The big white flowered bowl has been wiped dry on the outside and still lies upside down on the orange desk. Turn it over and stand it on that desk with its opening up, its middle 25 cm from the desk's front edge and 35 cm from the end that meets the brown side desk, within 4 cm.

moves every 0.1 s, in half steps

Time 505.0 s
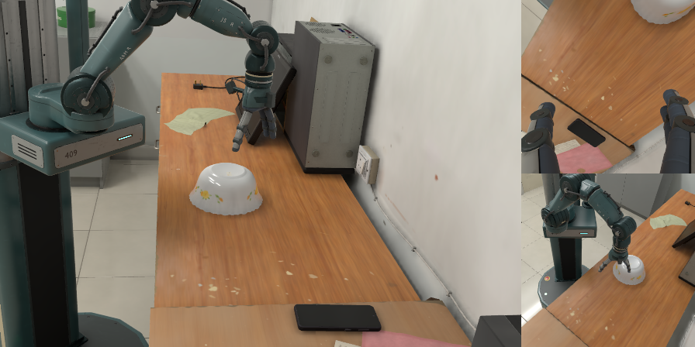C524 R502612559500600500560500580106t500437622i510562623m490562623e446540551

R496498499
R498504500
R498516500e502518500
R496532501e500534500
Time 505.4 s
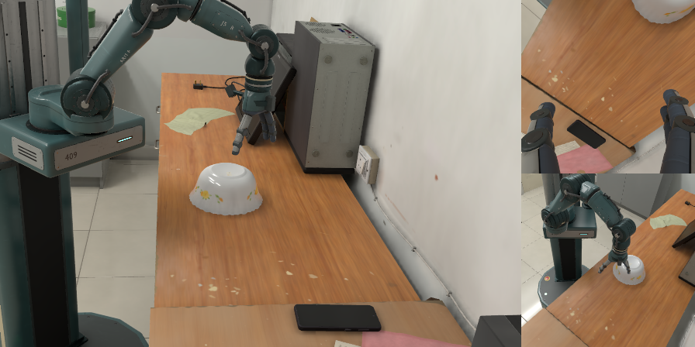C524 R502615559500600500560500580106t500437622i510562623m490562623e447541551

R496544501e502542500
R498546500e504542501
R498542500e502540500
R496536499e502538500
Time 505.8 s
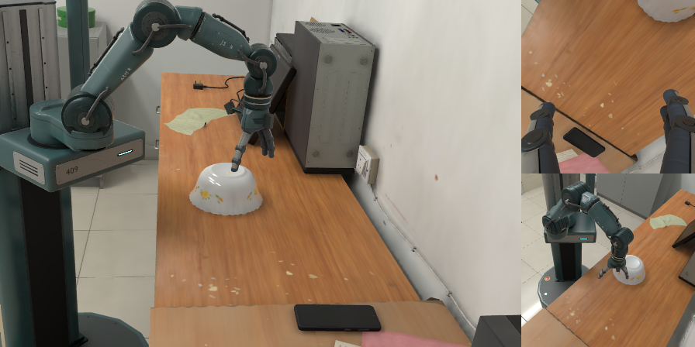C524 R502625559500600500560500580106t500437622i510562623m490562623e447550551

R496534499e500536500
R496532499e500536500
R498530500e500536502
R498524500e498538501
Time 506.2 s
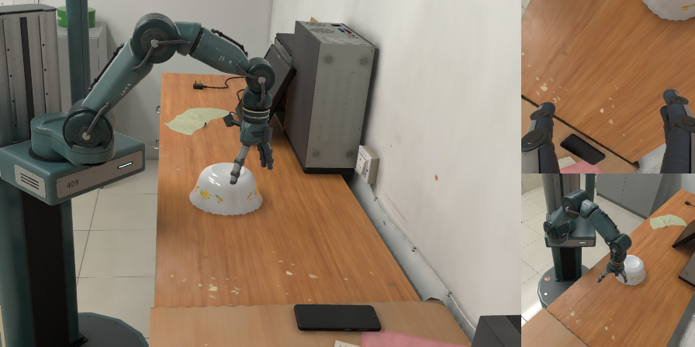C524 R502633559500600500560500580106t500437622i510562623m490562623e447558551

hold
hold
hold
hold
hold
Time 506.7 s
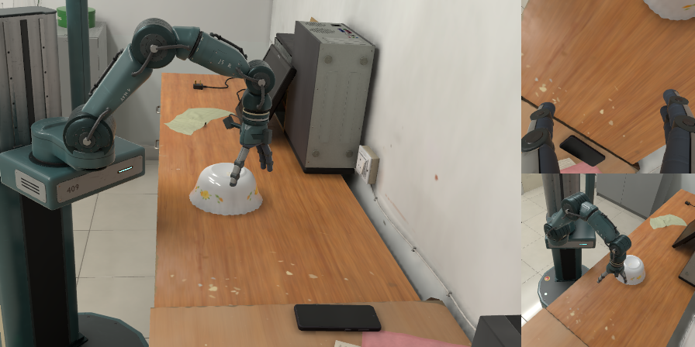C524 R502633559500600500560500580106t500437622i510562623m490562623e446561551

R496502509500504500500t500503501i500498501m500498501
R494504525500510500500t500510504i500492503m500492503
R493506548498518500500t500504500i500493500m500493500
R491508570499528498500t500506499i500491499m500491499
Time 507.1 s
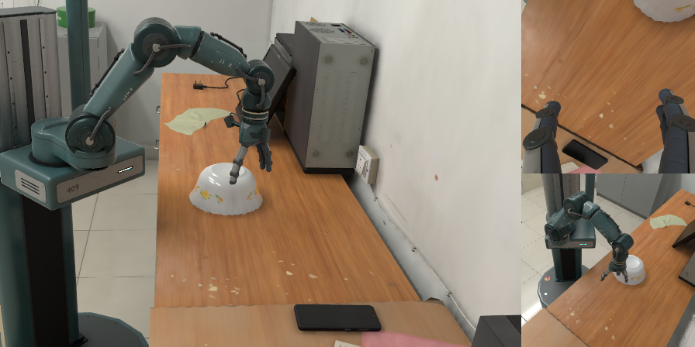C524 R501634564500600499566501575099t500443625i510557625m490557625e447561554

R489510588500532498500t500503500i500501500m500501500
R489514596502534499500t500512502i500494502m500494502
R488514600502536499500t500501499i500498499m500498499
R488514602502536499500t500500498i500500498m500500498
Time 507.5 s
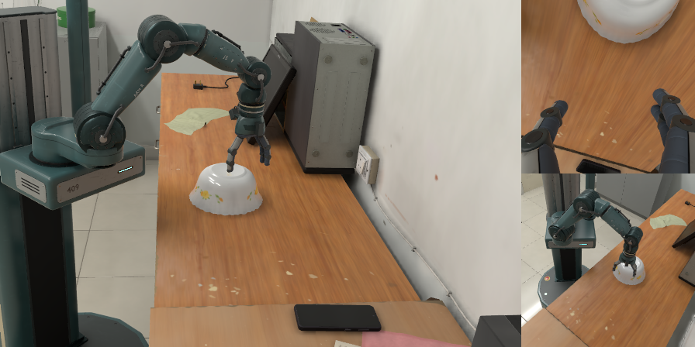C524 R500637582501600500581499558089t500449625i510553625m490553625e448561564

R488514602504536499500i500502498m500502498
R488516602504534499500t500503500i500499500m500499500
R488516602506534499500t500515501i500489501m500489501
R486518600508534500500t500503500i500498500m500498500
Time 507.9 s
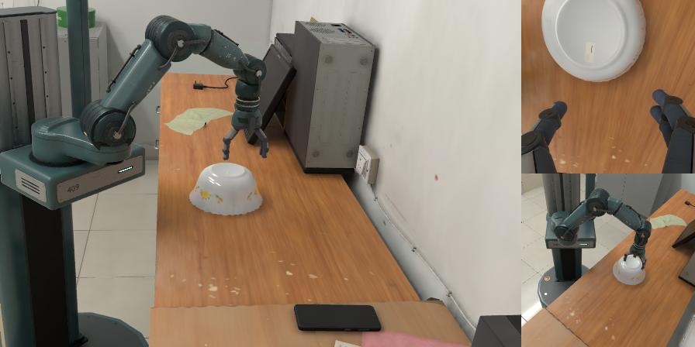C524 R497641608501600503595498531083t500452623i510550624m490550624e451563577

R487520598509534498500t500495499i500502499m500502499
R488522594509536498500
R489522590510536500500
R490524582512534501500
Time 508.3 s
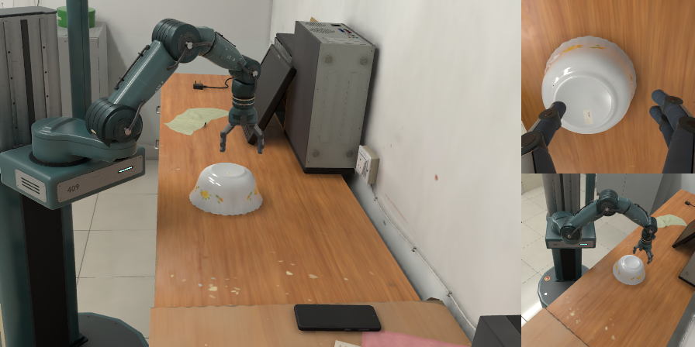C524 R495646630503600508600497505089t500448623i510551623m490551623e453567589

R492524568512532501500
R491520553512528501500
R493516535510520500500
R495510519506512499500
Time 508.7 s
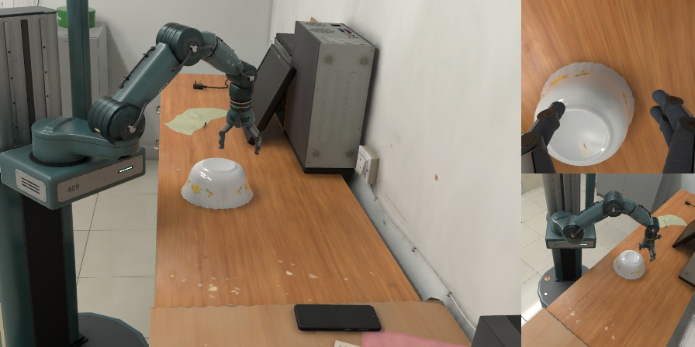C524 R494651642504599516599498483090t500447623i510551623m490551623e454570596

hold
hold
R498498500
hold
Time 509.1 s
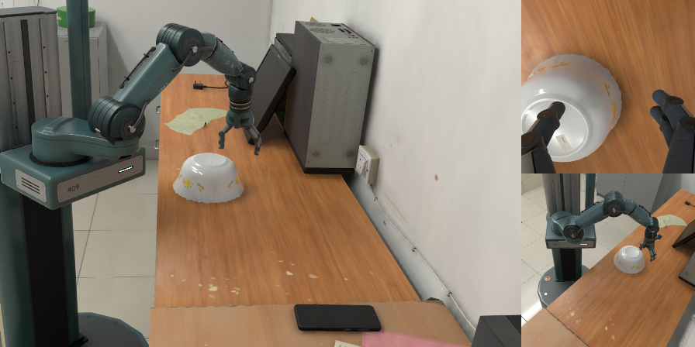C524 R494652643505598517598498481090t500447623i510551623m490551623e454571597

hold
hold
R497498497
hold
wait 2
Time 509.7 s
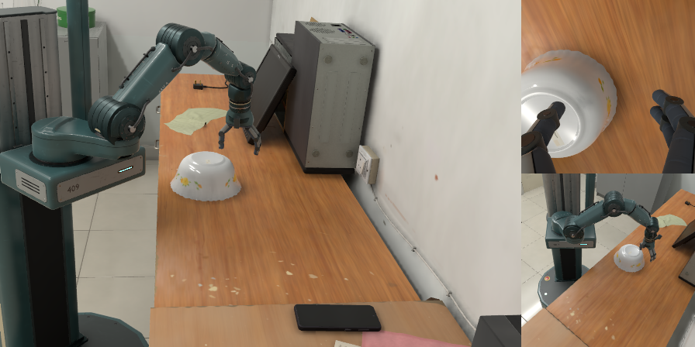C524 R494652643505598517598498481090t500447623i510551623m490551623e454571596

R488498507500498500500
R477500519500494500500
R461502536500490500500
R447502551500488500500
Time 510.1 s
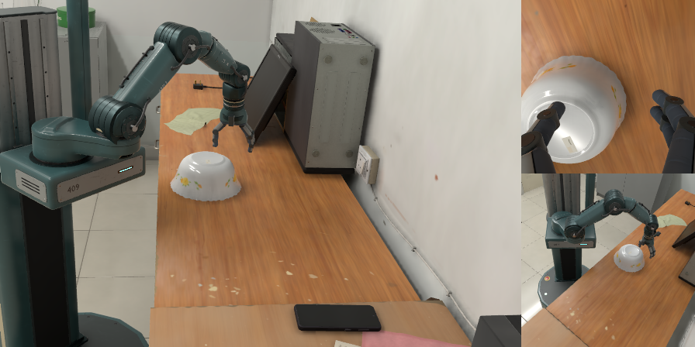C524 R488652649504599517599498487090t500447623i510551623m490551623e452570599

R438502559502486500500
R438504559502484500500
R445514550500486500500
R457528541500490500500
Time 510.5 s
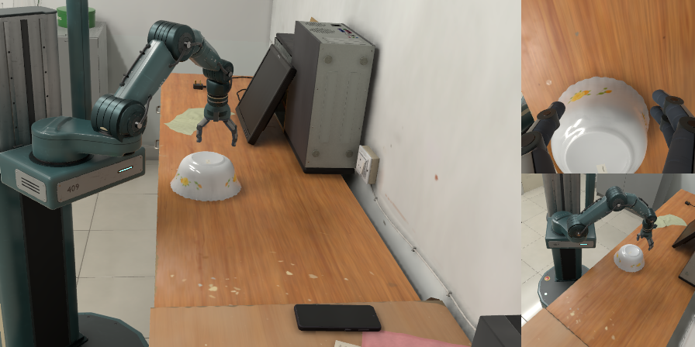C524 R476655662502598517600498498090t500447623i510551623m490551623e448571607

R474546521502494500500e500530525
R487558501
R494550482
R496536472500500500500
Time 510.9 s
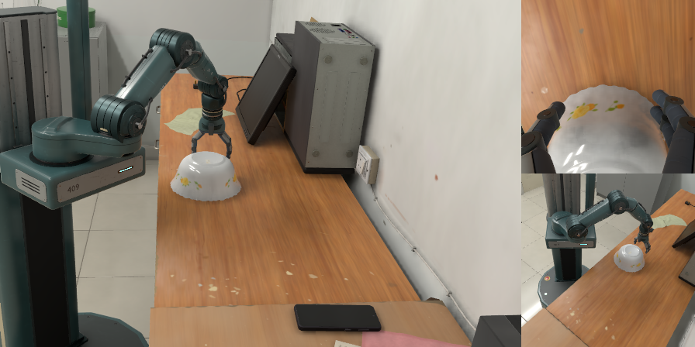C524 R473666661502598518600499499090t500447623i510551623m490551623e448576610

R495520460
R494508449
R493500437
R491500426
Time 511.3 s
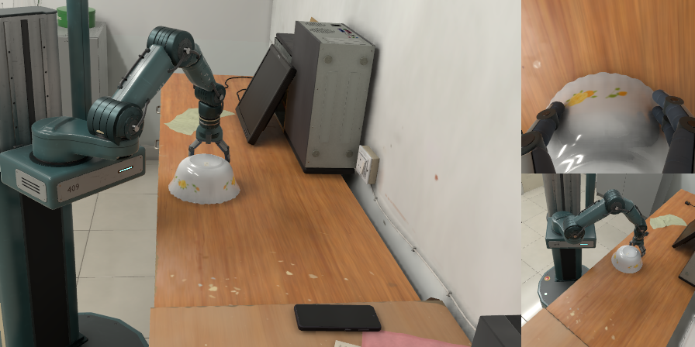C524 R472668650502598518600498500091t500447622i510551623m490553623e448574604

R491500418
R492500414t500501500m500498501
R491500407m500497501
R490500403
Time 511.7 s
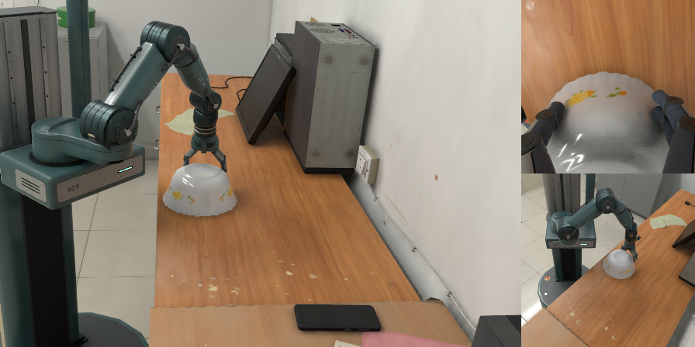C524 R470668632502598518600498499092t500447622i510551623m490554623e446569592

R489500399
R490500397m500496501
R490500397t500502500m500495501
R489500399
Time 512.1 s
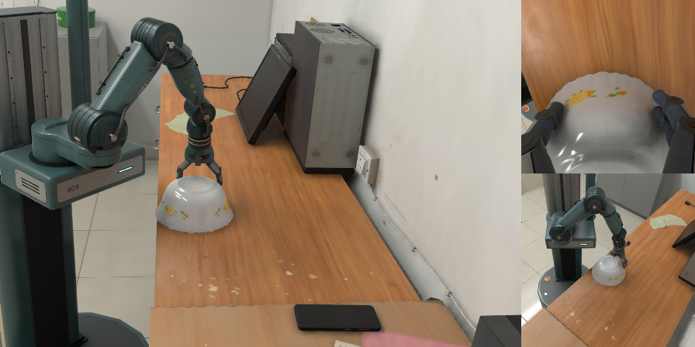C524 R468668610502598518600498499092t500446622i510551623m490554623e443565578

R489500399
R488500396m500494501
R488500396
R489500399t500503501
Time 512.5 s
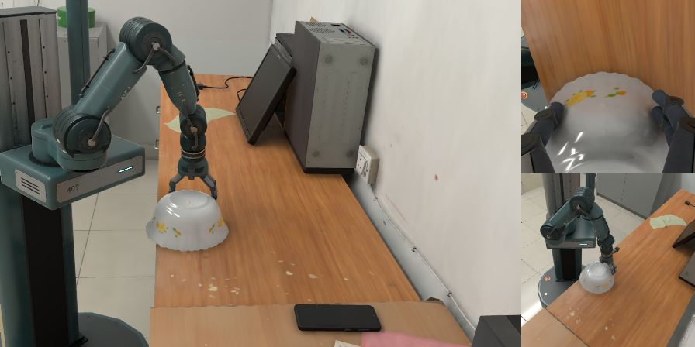C524 R466668588502598518600498499092t500446622i510551623m490553623e440563563

R490500405m500494501
R491500409
R490502413m500494501
R491502418t500504501
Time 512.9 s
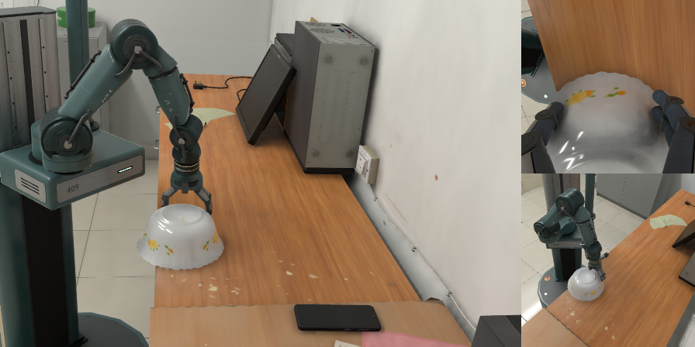C524 R464668569502598518600498499091t500446622i510551623m490553623e436562551

R492500424m500493501
R494500433
R494502439
R493500443
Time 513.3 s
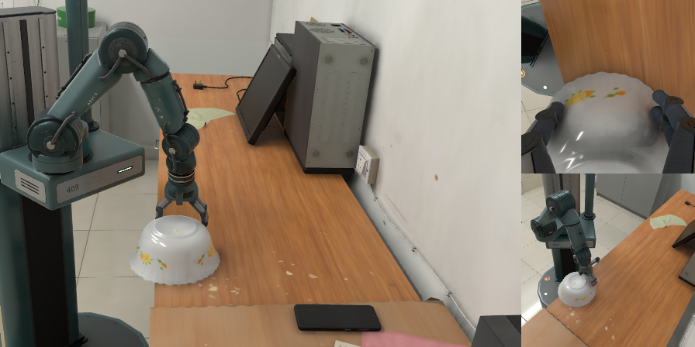C524 R463668555501598518600499499091t500447622i510551623m490552623e433562542

R495500445
R496500450t500505500
R497500462
R498500475
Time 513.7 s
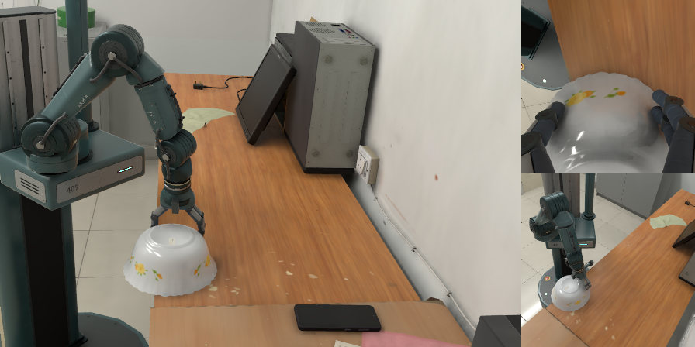C524 R462668546501598518600499499090t500447622i510551623m490552623e431563537

R499500487
Rt500504501m500493501
hold
hold
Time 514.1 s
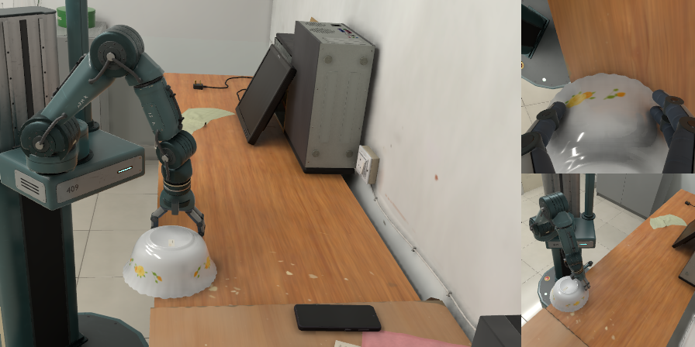C524 R462668545502598518600499499088t500449622i510551623m490551623e431563536

hold
Rt500502501m500495501
Rm500496501
R498496501502500500500t500501501
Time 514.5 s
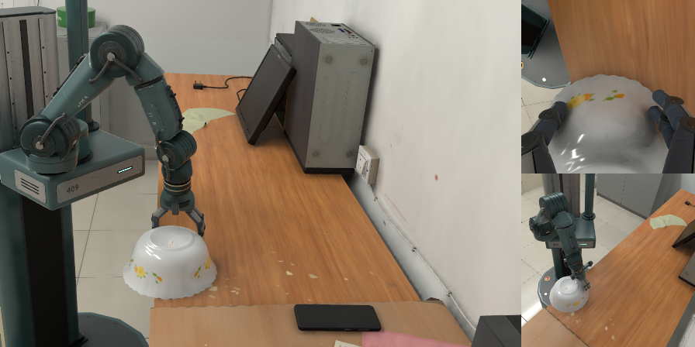C524 R462668545501598518600499499086t500450623i510551623m490549623e431563536

R497488503504504501500t500500501m500497501
R499474504509512504500t500498499m500499500
R501460506515518506500m500501500
R501452504519522507500m500503499
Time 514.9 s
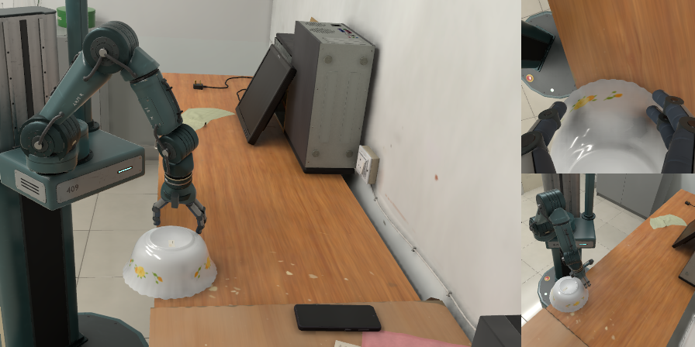C524 R462661546500597526599502489087t500449622i510551623m490548624e428561535

R498452500521526507500m500504499
R497458495523528508500t500501500i500499500m500502499
R498464491525526508500t500501500
R497470487525526508500t500503500i500498500m500498500
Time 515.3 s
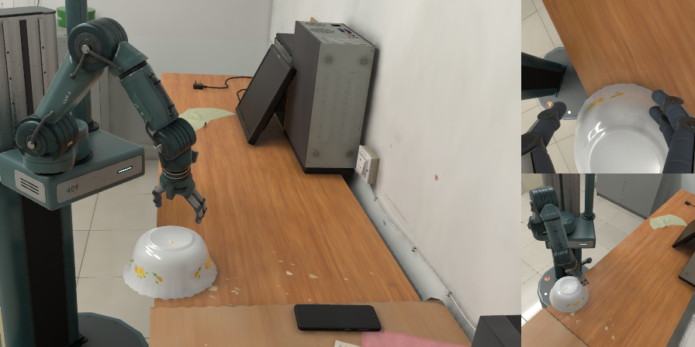C524 R462652545502591542595512471087t500449622i510551623m490550623e423559531

R496474483525526508500t500507501i500496501m500495501
R495476480525526508500t500502500i500499500m500498500
R493480478525526506500t500505501i500495501m500495501
R493482478527526507500t500498500i500499500m500499500
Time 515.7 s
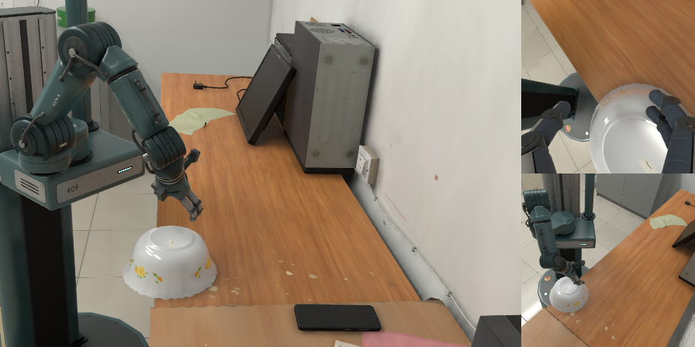C524 R461647541507581558586524456079t500454623i510547624m490546624e421560525

R493484476527526507500t500504500i500495500m500495500
R492486473525524506500t500499500i500501500m500500499
R490488473525524506500t500505500i500496500m500496500
R490490473527524507500t500499500i500500499m500502500
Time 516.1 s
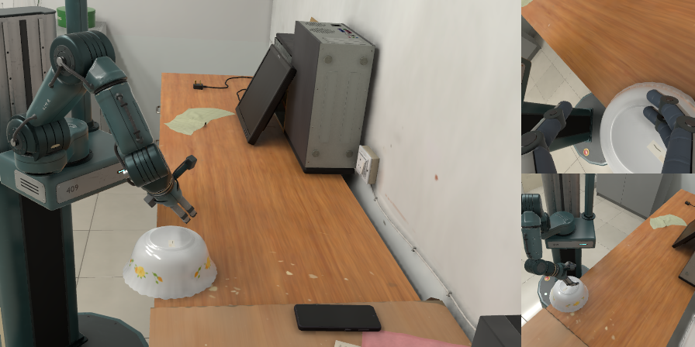C524 R460644535516568572575539447074t500456623i510545624m490543623e419562517

R488492472528524505500t500499499
R489492471528524505500t500499500i500500499m500501500
R487494470529524507500
R485496470529522507500t500503500i500497500m500498500e485530459
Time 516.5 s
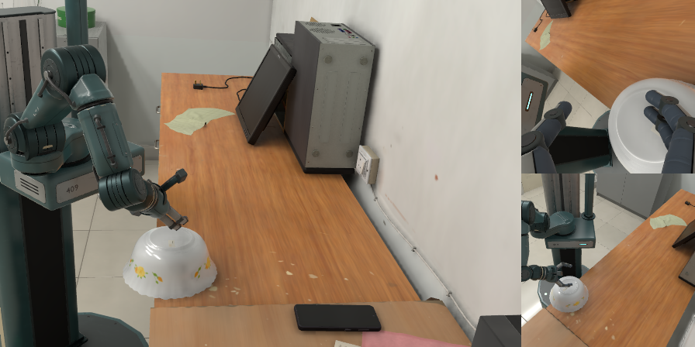C524 R458643529526554580564552444076t500454623i510544623m490545623e418567508

R485498470528522505500t500501500i500499501m500499500
R482500471528522505500t500502500i500497501m500499500
R481504469530520505500t500505500i500495500m500496500
R477508468531520508500t500501500i500499500m500499500
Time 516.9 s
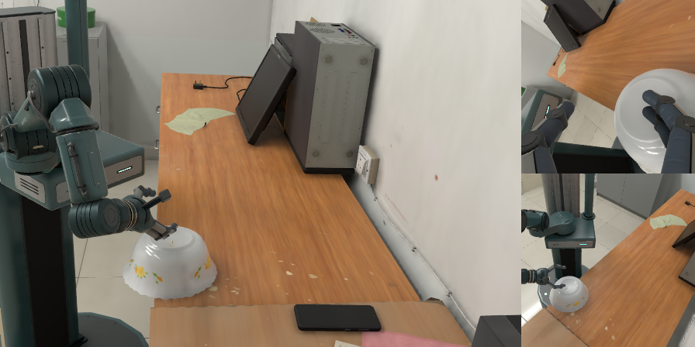C524 R454643521539534586552569449069t500458623i510541623m490542623e414574499

R475510467531520508500t500507500i500494500m500494500
R473514467529520507500t500499500i500498500m500499500
R469520468529518507500t500505500i500494500m500494500
R464524469531518508500t500498500i500500499m500499500
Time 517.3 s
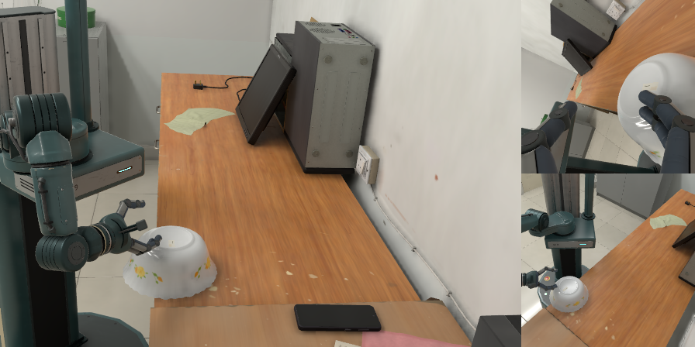C524 R448646513550516585540582460062t500461623i510537623m490538623e409584490

R462530468531518508500t500503500i500497500m500496500
R459538467531516508500t500499500i500502500m500501500
R458544469531514508500
R459550474531514509500
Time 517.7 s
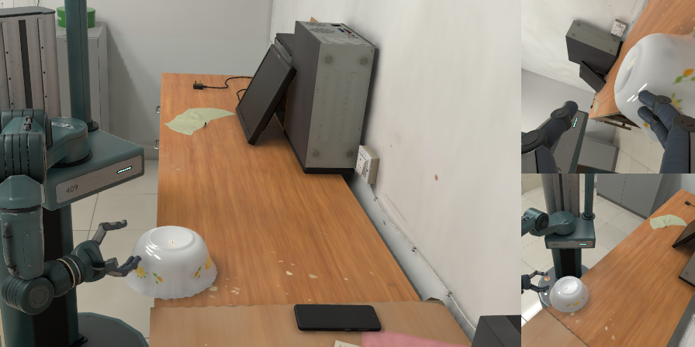C524 R439655506560499580531592478063t500461623i510538623m490538623e401600481

R462556478532514512500
R469560484532514512500i500501500
R480564491532512512500
R490564498530510513500
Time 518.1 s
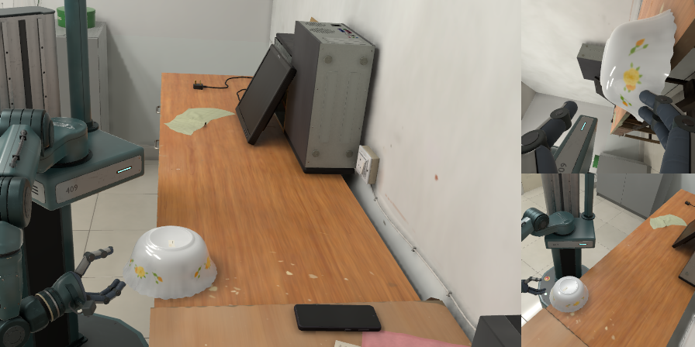C524 R434669502568485572522598499064t500460623i510538623m490539623e393620479

R499560504526510512500
R502548507522508511500
R504532507515504508500
R505518505507502504500
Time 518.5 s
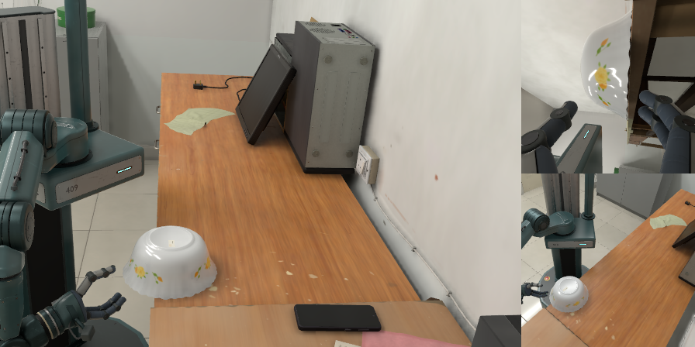C524 R434678503572480566515598513064t500460623i510538623m490539623e391634483

R501506504501502502500
R500500502
hold
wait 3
R501500504
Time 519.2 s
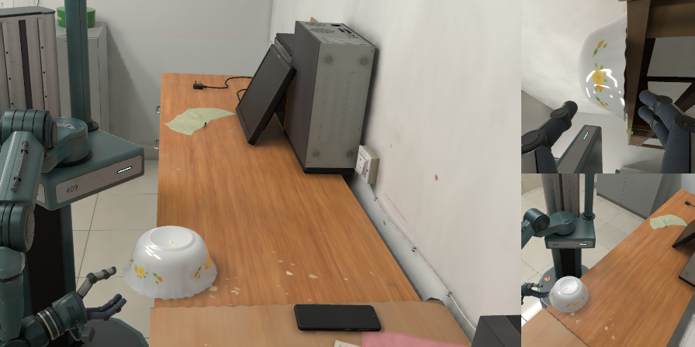C524 R434678503573480565515598513064t500460623i510538623m490539623e391635483

hold
hold
R501498502
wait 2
R506498508
R515496516
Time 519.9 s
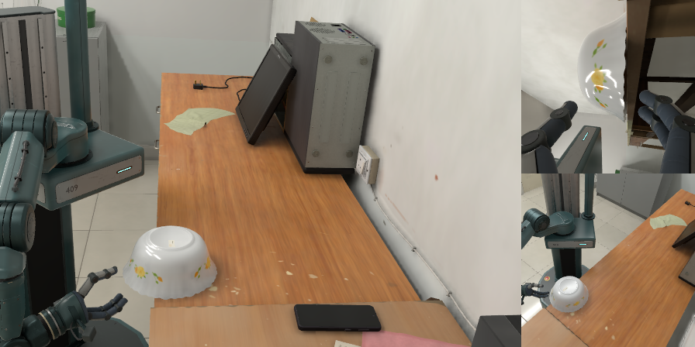C524 R435678504573480565515598513064t500460623i510538623m490539623e392634483

R527494525
R534494531i500499500
R532488530t500501500m500499500
R527482525502500499500t500502500i500498500m500498500
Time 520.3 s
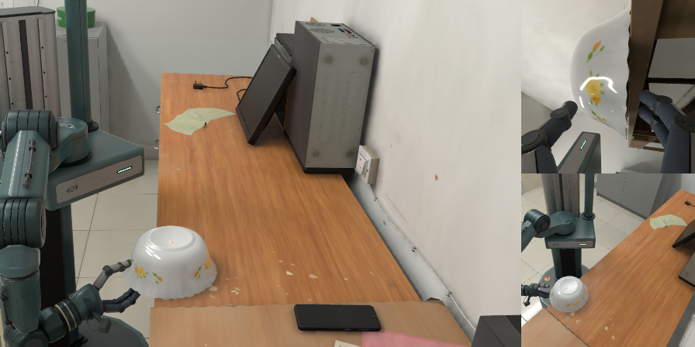C524 R442677509573480565515598513063t500461623i510538623m490539623e398631482

R517474516505500495500t500505500i500496500m500496500
R508468510503500495500t500502500i500497500m500497500
R504464507503500495500t500503500i500497500m500496500
R503460505t500504499i500496500m500496500
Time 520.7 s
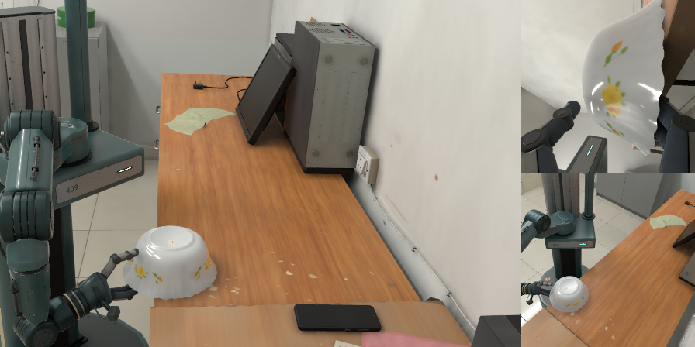C524 R444670512572476565518597516057t500464623i510535623m490536623e402627481

R503458505503500497500t500513498i500489499m500490499
R504458507t500515497i500487498m500488498
R508460510t500519495i500484497m500484497
R510462511
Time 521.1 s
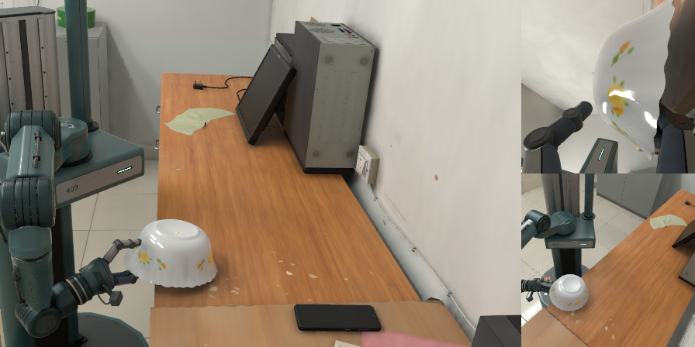C524 R446661513572474564519597517031t500479620i510524621m490525622e404619480

R511462513498500501500t500512497i500487498m500487498
R511462513497500503500t500507499i500489499m500490499
R513462515495500505500t500507499i500489498m500489498
R515464516494500507500t500500501i500495500m500495500e511448515
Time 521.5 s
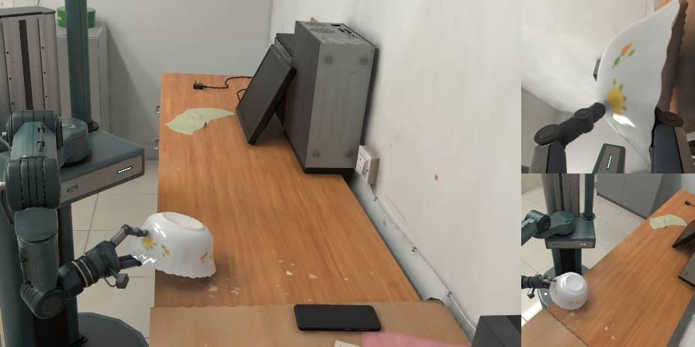C524 R449653515573478565517597515009t500491617i510514621m490514620e407609480

R515464516492500508500t500501500i500495499m500496499e512446517
R514464518491500510500t500498501i500499500m500499500
R518466519491500510500t500510496i500487496m500488496
R520468519489500510500
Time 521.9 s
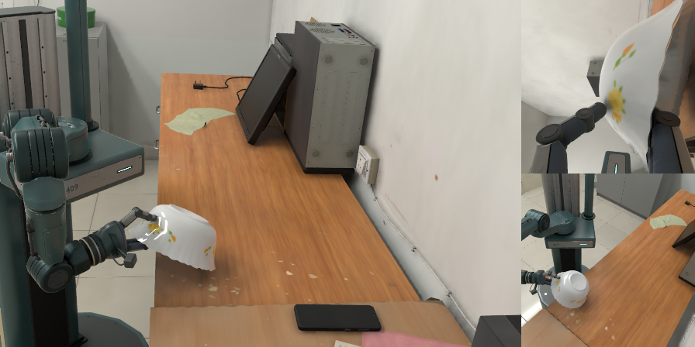C524 R453646519574487566509599509005t500493617i510512621m490512620e410596484

R522468522489500512500t500510496i500487496m500488496
R523468524488500514500t500509496i500488495m500489496
R525468525487500513500t500511495i500486494m500486495
R527470525486498515500t500512494i500485494
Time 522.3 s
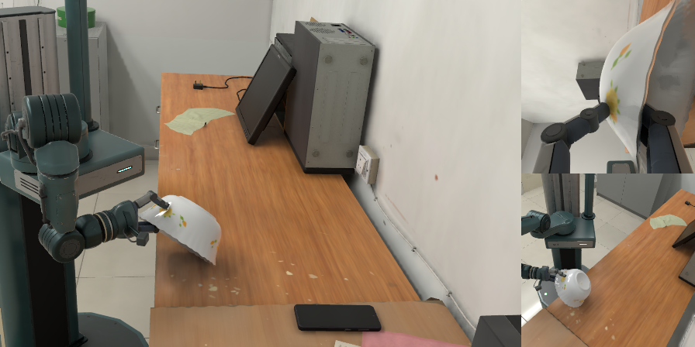C524 R458640524575501566499600499000t500496617i510509621m490509620e413582491

R526474527486500515500
R526478527487500513500t500513493i500484493m500485494
R520482521491500510500t500514493
R511488513494500507500t500514492m500485493
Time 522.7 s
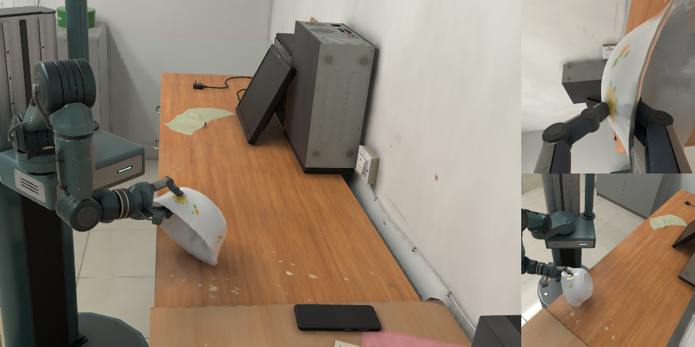C524 R464636529574515566489599490000t500496618i510508622m490509621e416570500

R505494505497500503500m500484493
R500496502
hold
hold
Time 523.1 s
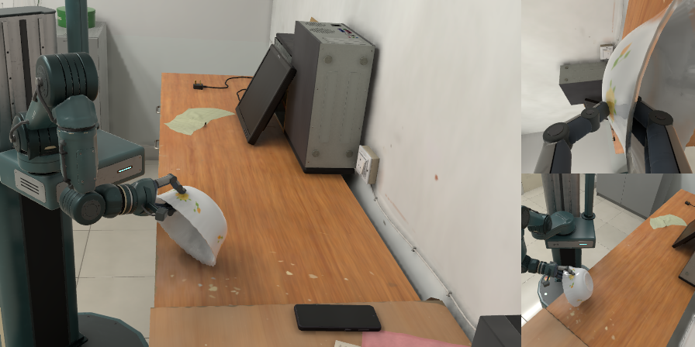C524 R465635530573517566487598489000t500496618i510508622m490508622e416569502

hold
hold
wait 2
R500496502497498503500
R503492505495496505500
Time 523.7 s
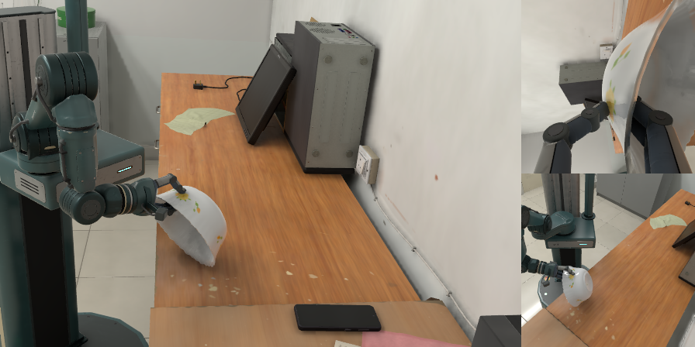C524 R465635530573519566486598488000t500495618i510508622m490508622e416568502

R508486510490490508500
R511480515487486513500
R516476518482482516500
R522474522479478518500t500516490
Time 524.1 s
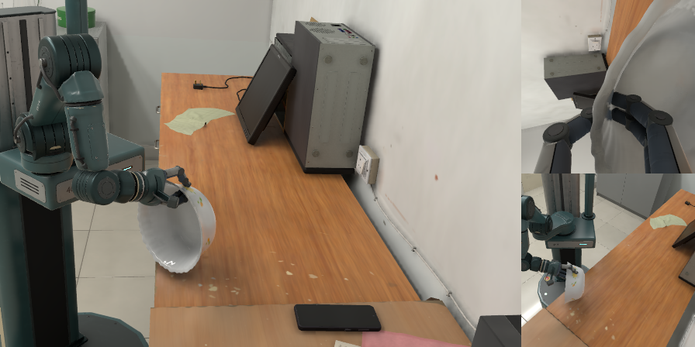C524 R467632533564532570479595476000t500494619i510508621m490508622e416561511

R525474525477476519500
R529476525475478517500
R531478526475480517500
R530480528475482517500
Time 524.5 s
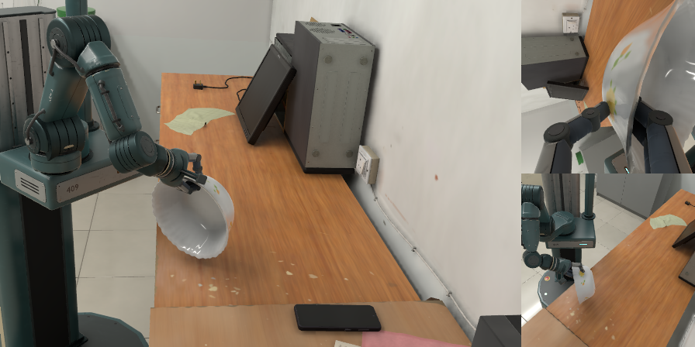C524 R474627538545553572472585455000t500496618i510509622m490509622e417555522

R532482530472484516500
R535486533472484514500
R534490537472484514500
R534494539470484513500
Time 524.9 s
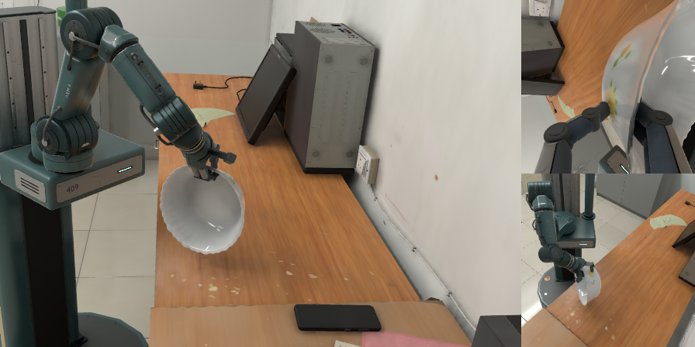C524 R481625545529572563470569434000t500496618i510509622m490509622e421553531

R534498539469486511500t500514491m500483491
R531502540469486511500
R531508542469486511500
R530512544467486509500
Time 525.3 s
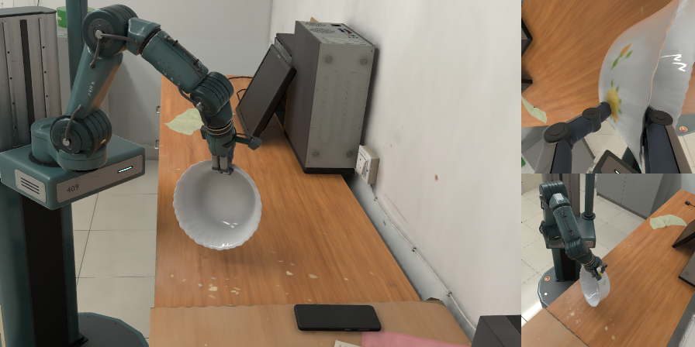C524 R489627554515588546473548417000t500497618i510509622m490509623e429553540

R526512545465486508500
R524514545466488506500
R521514548466488506500
R519514550466488506500
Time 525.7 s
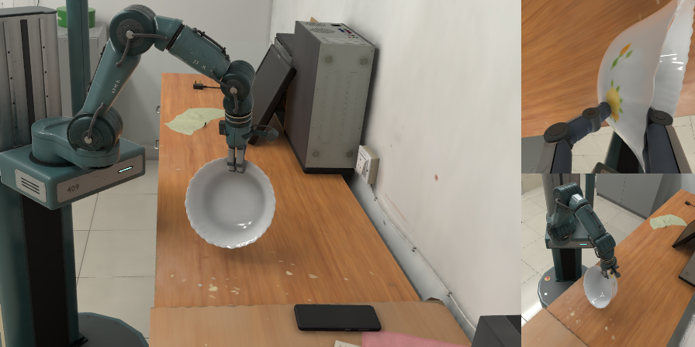C524 R495631564506597522480523405000t500497618i510509622m490509623e438554550

R517514549466488504500
R514514551466488504500
R512514552464488504500
R510518552463488501500
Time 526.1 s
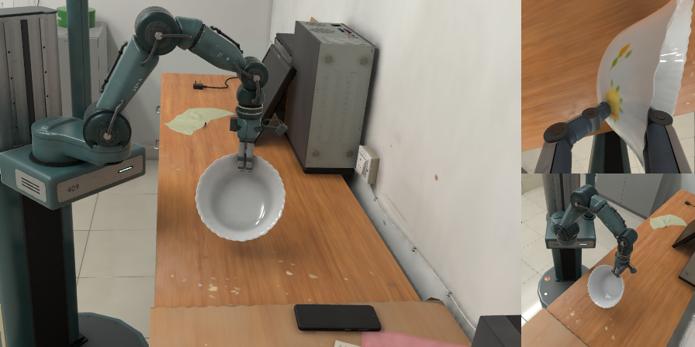C524 R499636575501600497489497401000t500496618i510509622m490509623e447557563

R506522553463488499500
R502524552465488500500
R502526552463488499500e534534574
R500528551463488499500
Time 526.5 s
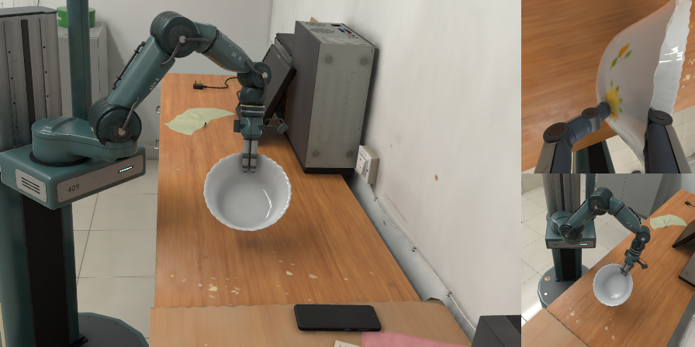C524 R501642587503596471498471404000t500496618i510509622m490509623e454562579

R498530549464488497500
R497530549464490497500
R495532546462490497500
R496536544462488495500
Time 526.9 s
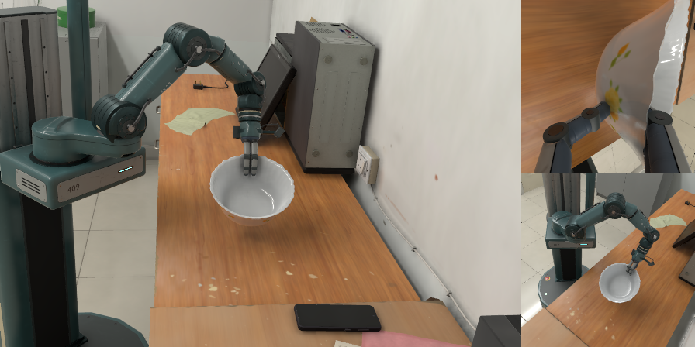C524 R502650597507584447505446416000t500496618i510509622m490509623e459571596

R496540542463488493500
R495542536465490493500
R497540530468490494500
R496534526470492495500t500514492m500482490
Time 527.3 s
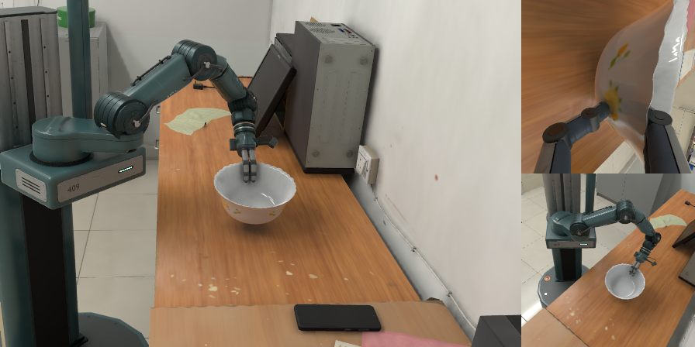C524 R502659605516568428509427433000t500495618i510508622m490508622e461584613

R496522517479494495500
R498512510486496497500
R498504501
hold
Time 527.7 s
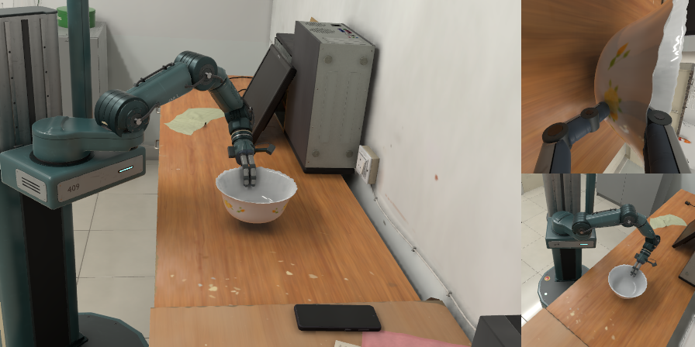C524 R502663608519560422509420441000t500495618i510508622m490508622e461591619

R498496500496500499500
hold
hold
hold
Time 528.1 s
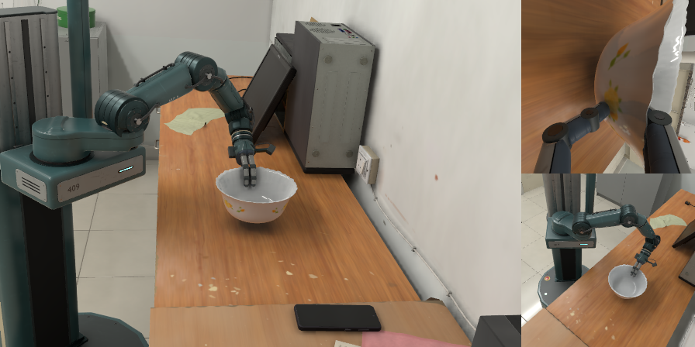C524 R502663608519560422509420441000t500495618i510508622m490508622e461592619

hold
R497494497496500499500
R495494497
hold
hold
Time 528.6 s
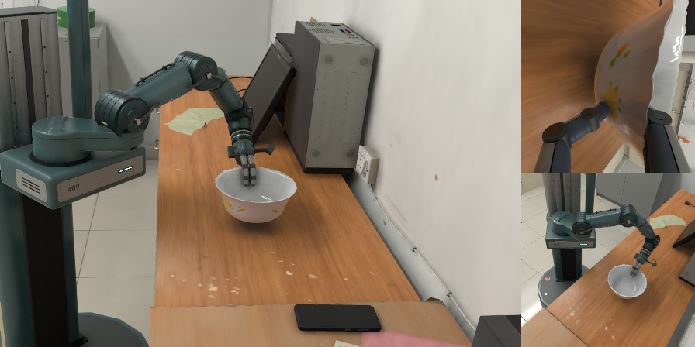C524 R502663607519559422509420441000t500495618i510508622m490508622e461592619

hold
R499502498
R497510497500500498500
R496516499502500499500
R496520499502500499500
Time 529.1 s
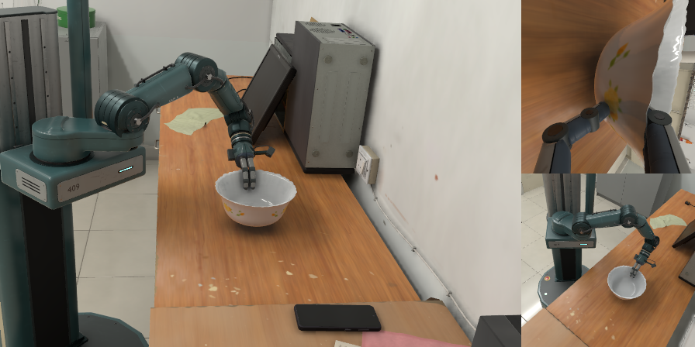C524 R502666607519561423509421440000t500495618i510508622m490508622e462593619

R496518499
R496514499
R498508500
R498502500
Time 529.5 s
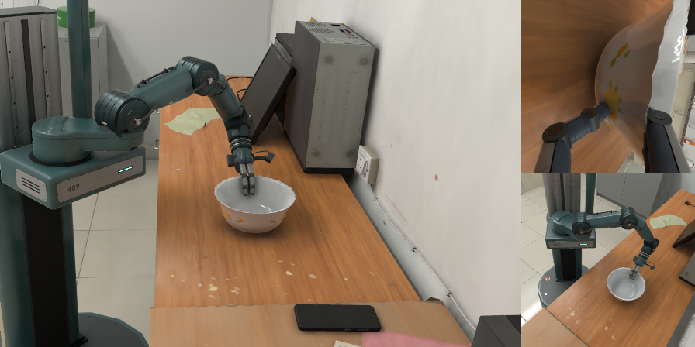C524 R502670607519561423509421439000t500495618i510508622m490508622e462595619

hold
R497498497
hold
hold
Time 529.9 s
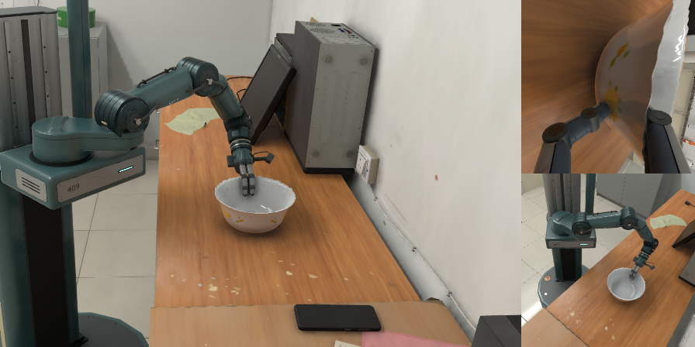C524 R502670607519561423509421439000t500495618i510508622m490508622e462595619

R499500498502500500500t500511494i500488494m500486492
Rt500504499i500496499m500495498
Rt500499500i500501500m500501500
Rt500498500i500502500m500502500
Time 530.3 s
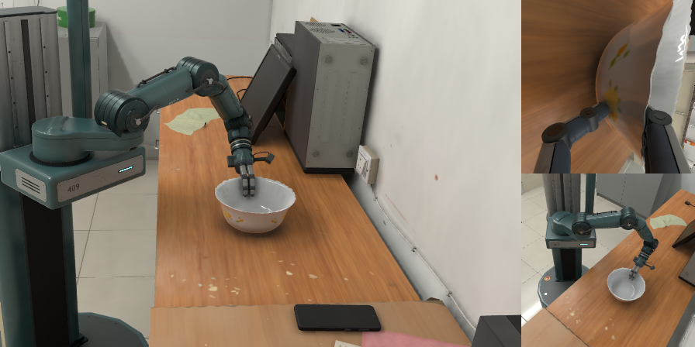C524 R502670607519562424509422438001t500494618i510510623m490510623e462595619

Rt500497500i500503500m500503500
Rt500497500i500503500m500503500
R498498500
hold
Rt500497502i500503500m500503500
Rt500495503i500503500m500503500
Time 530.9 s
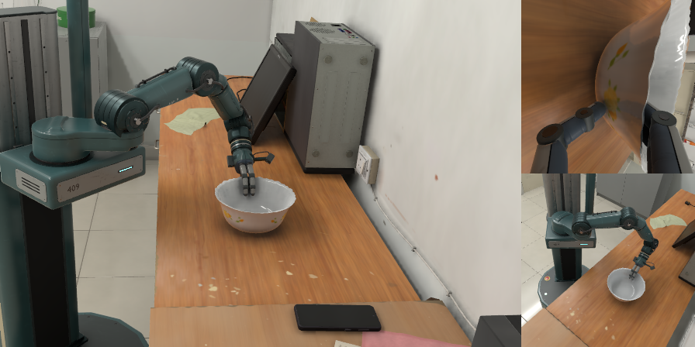C524 R502670607519562424509421439009t500490619i510513623m490513623e462595619

Rt500492503i500506500m500505500
R496494501t500491502i500506500m500506500
R495488503t500494501i500504500m500504500
R494476509t500490500i500509500m500509500
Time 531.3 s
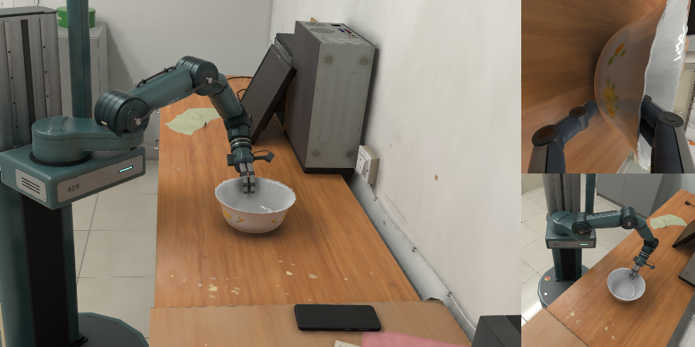C524 R502669607519562424509421439023t500481622i510519623m490519623e462594619

R492464515t500495500i500504500m500504500
R490452522t500489500i500511500m500511500
R490442526t500496500i500504500m500504500
R488434532t500489500i500511500m500511500
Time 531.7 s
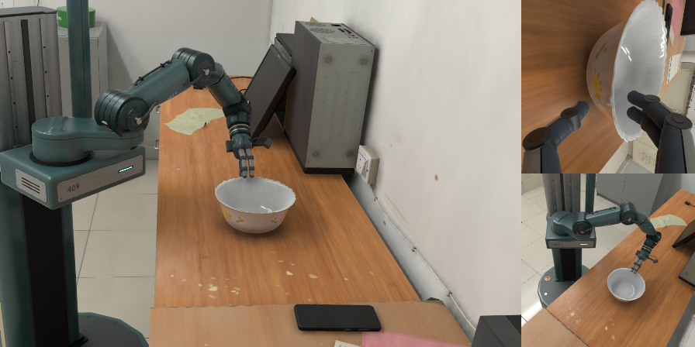C524 R500659612519562424509422439041t500472622i510527623m490527623e459589620

R485430537t500496500i500504500m500504500
R484428539t500490500i500510500m500510500
R487432538
R490450526
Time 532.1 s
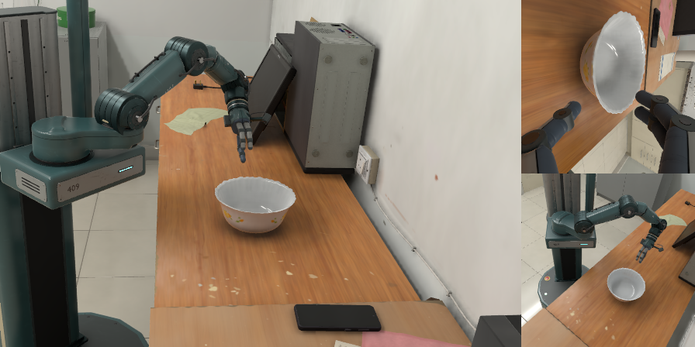C524 R497644621519562424509422438059t500463622i510536623m490536623e455583623

R492470515
R494486507
hold
R499498498
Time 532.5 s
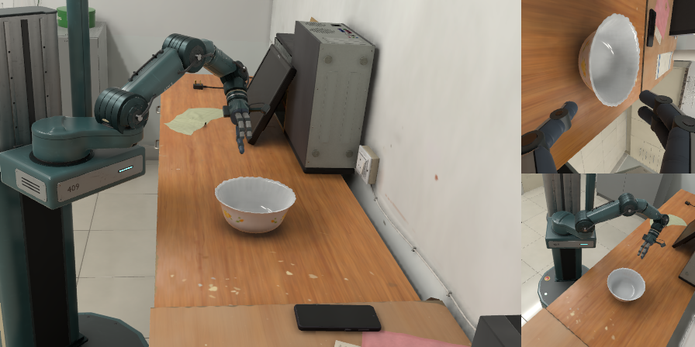C524 R497640624519562424509421439063t500461622i510538623m490538623e454582624

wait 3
R499500498
R500502498
hold
hold
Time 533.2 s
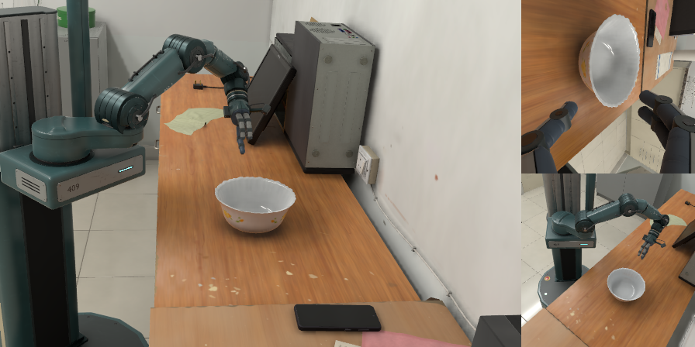C524 R497640624519562424509421439063t500461622i510538623m490538623e454582624

hold
R497498497
hold
hold
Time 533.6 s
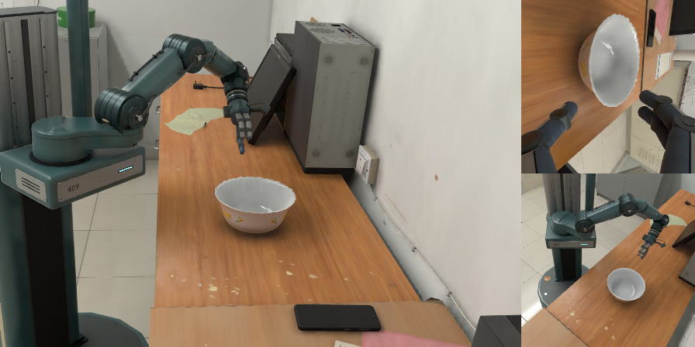C524 R497640623519562424509421439063t500461622i510538623m490538623e454582624

hold
hold
hold
hold
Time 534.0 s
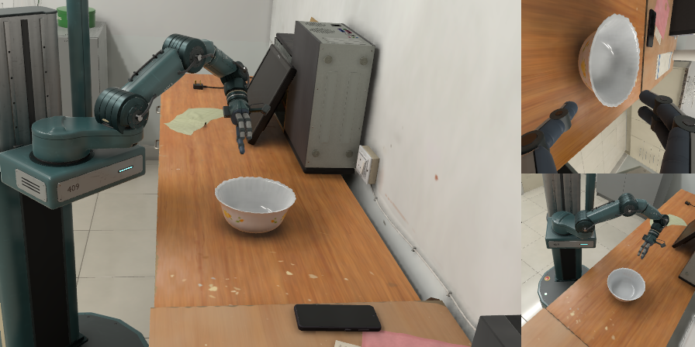C524 R497640623519562424509421439063t500461622i510538623m490538623e454582624

done
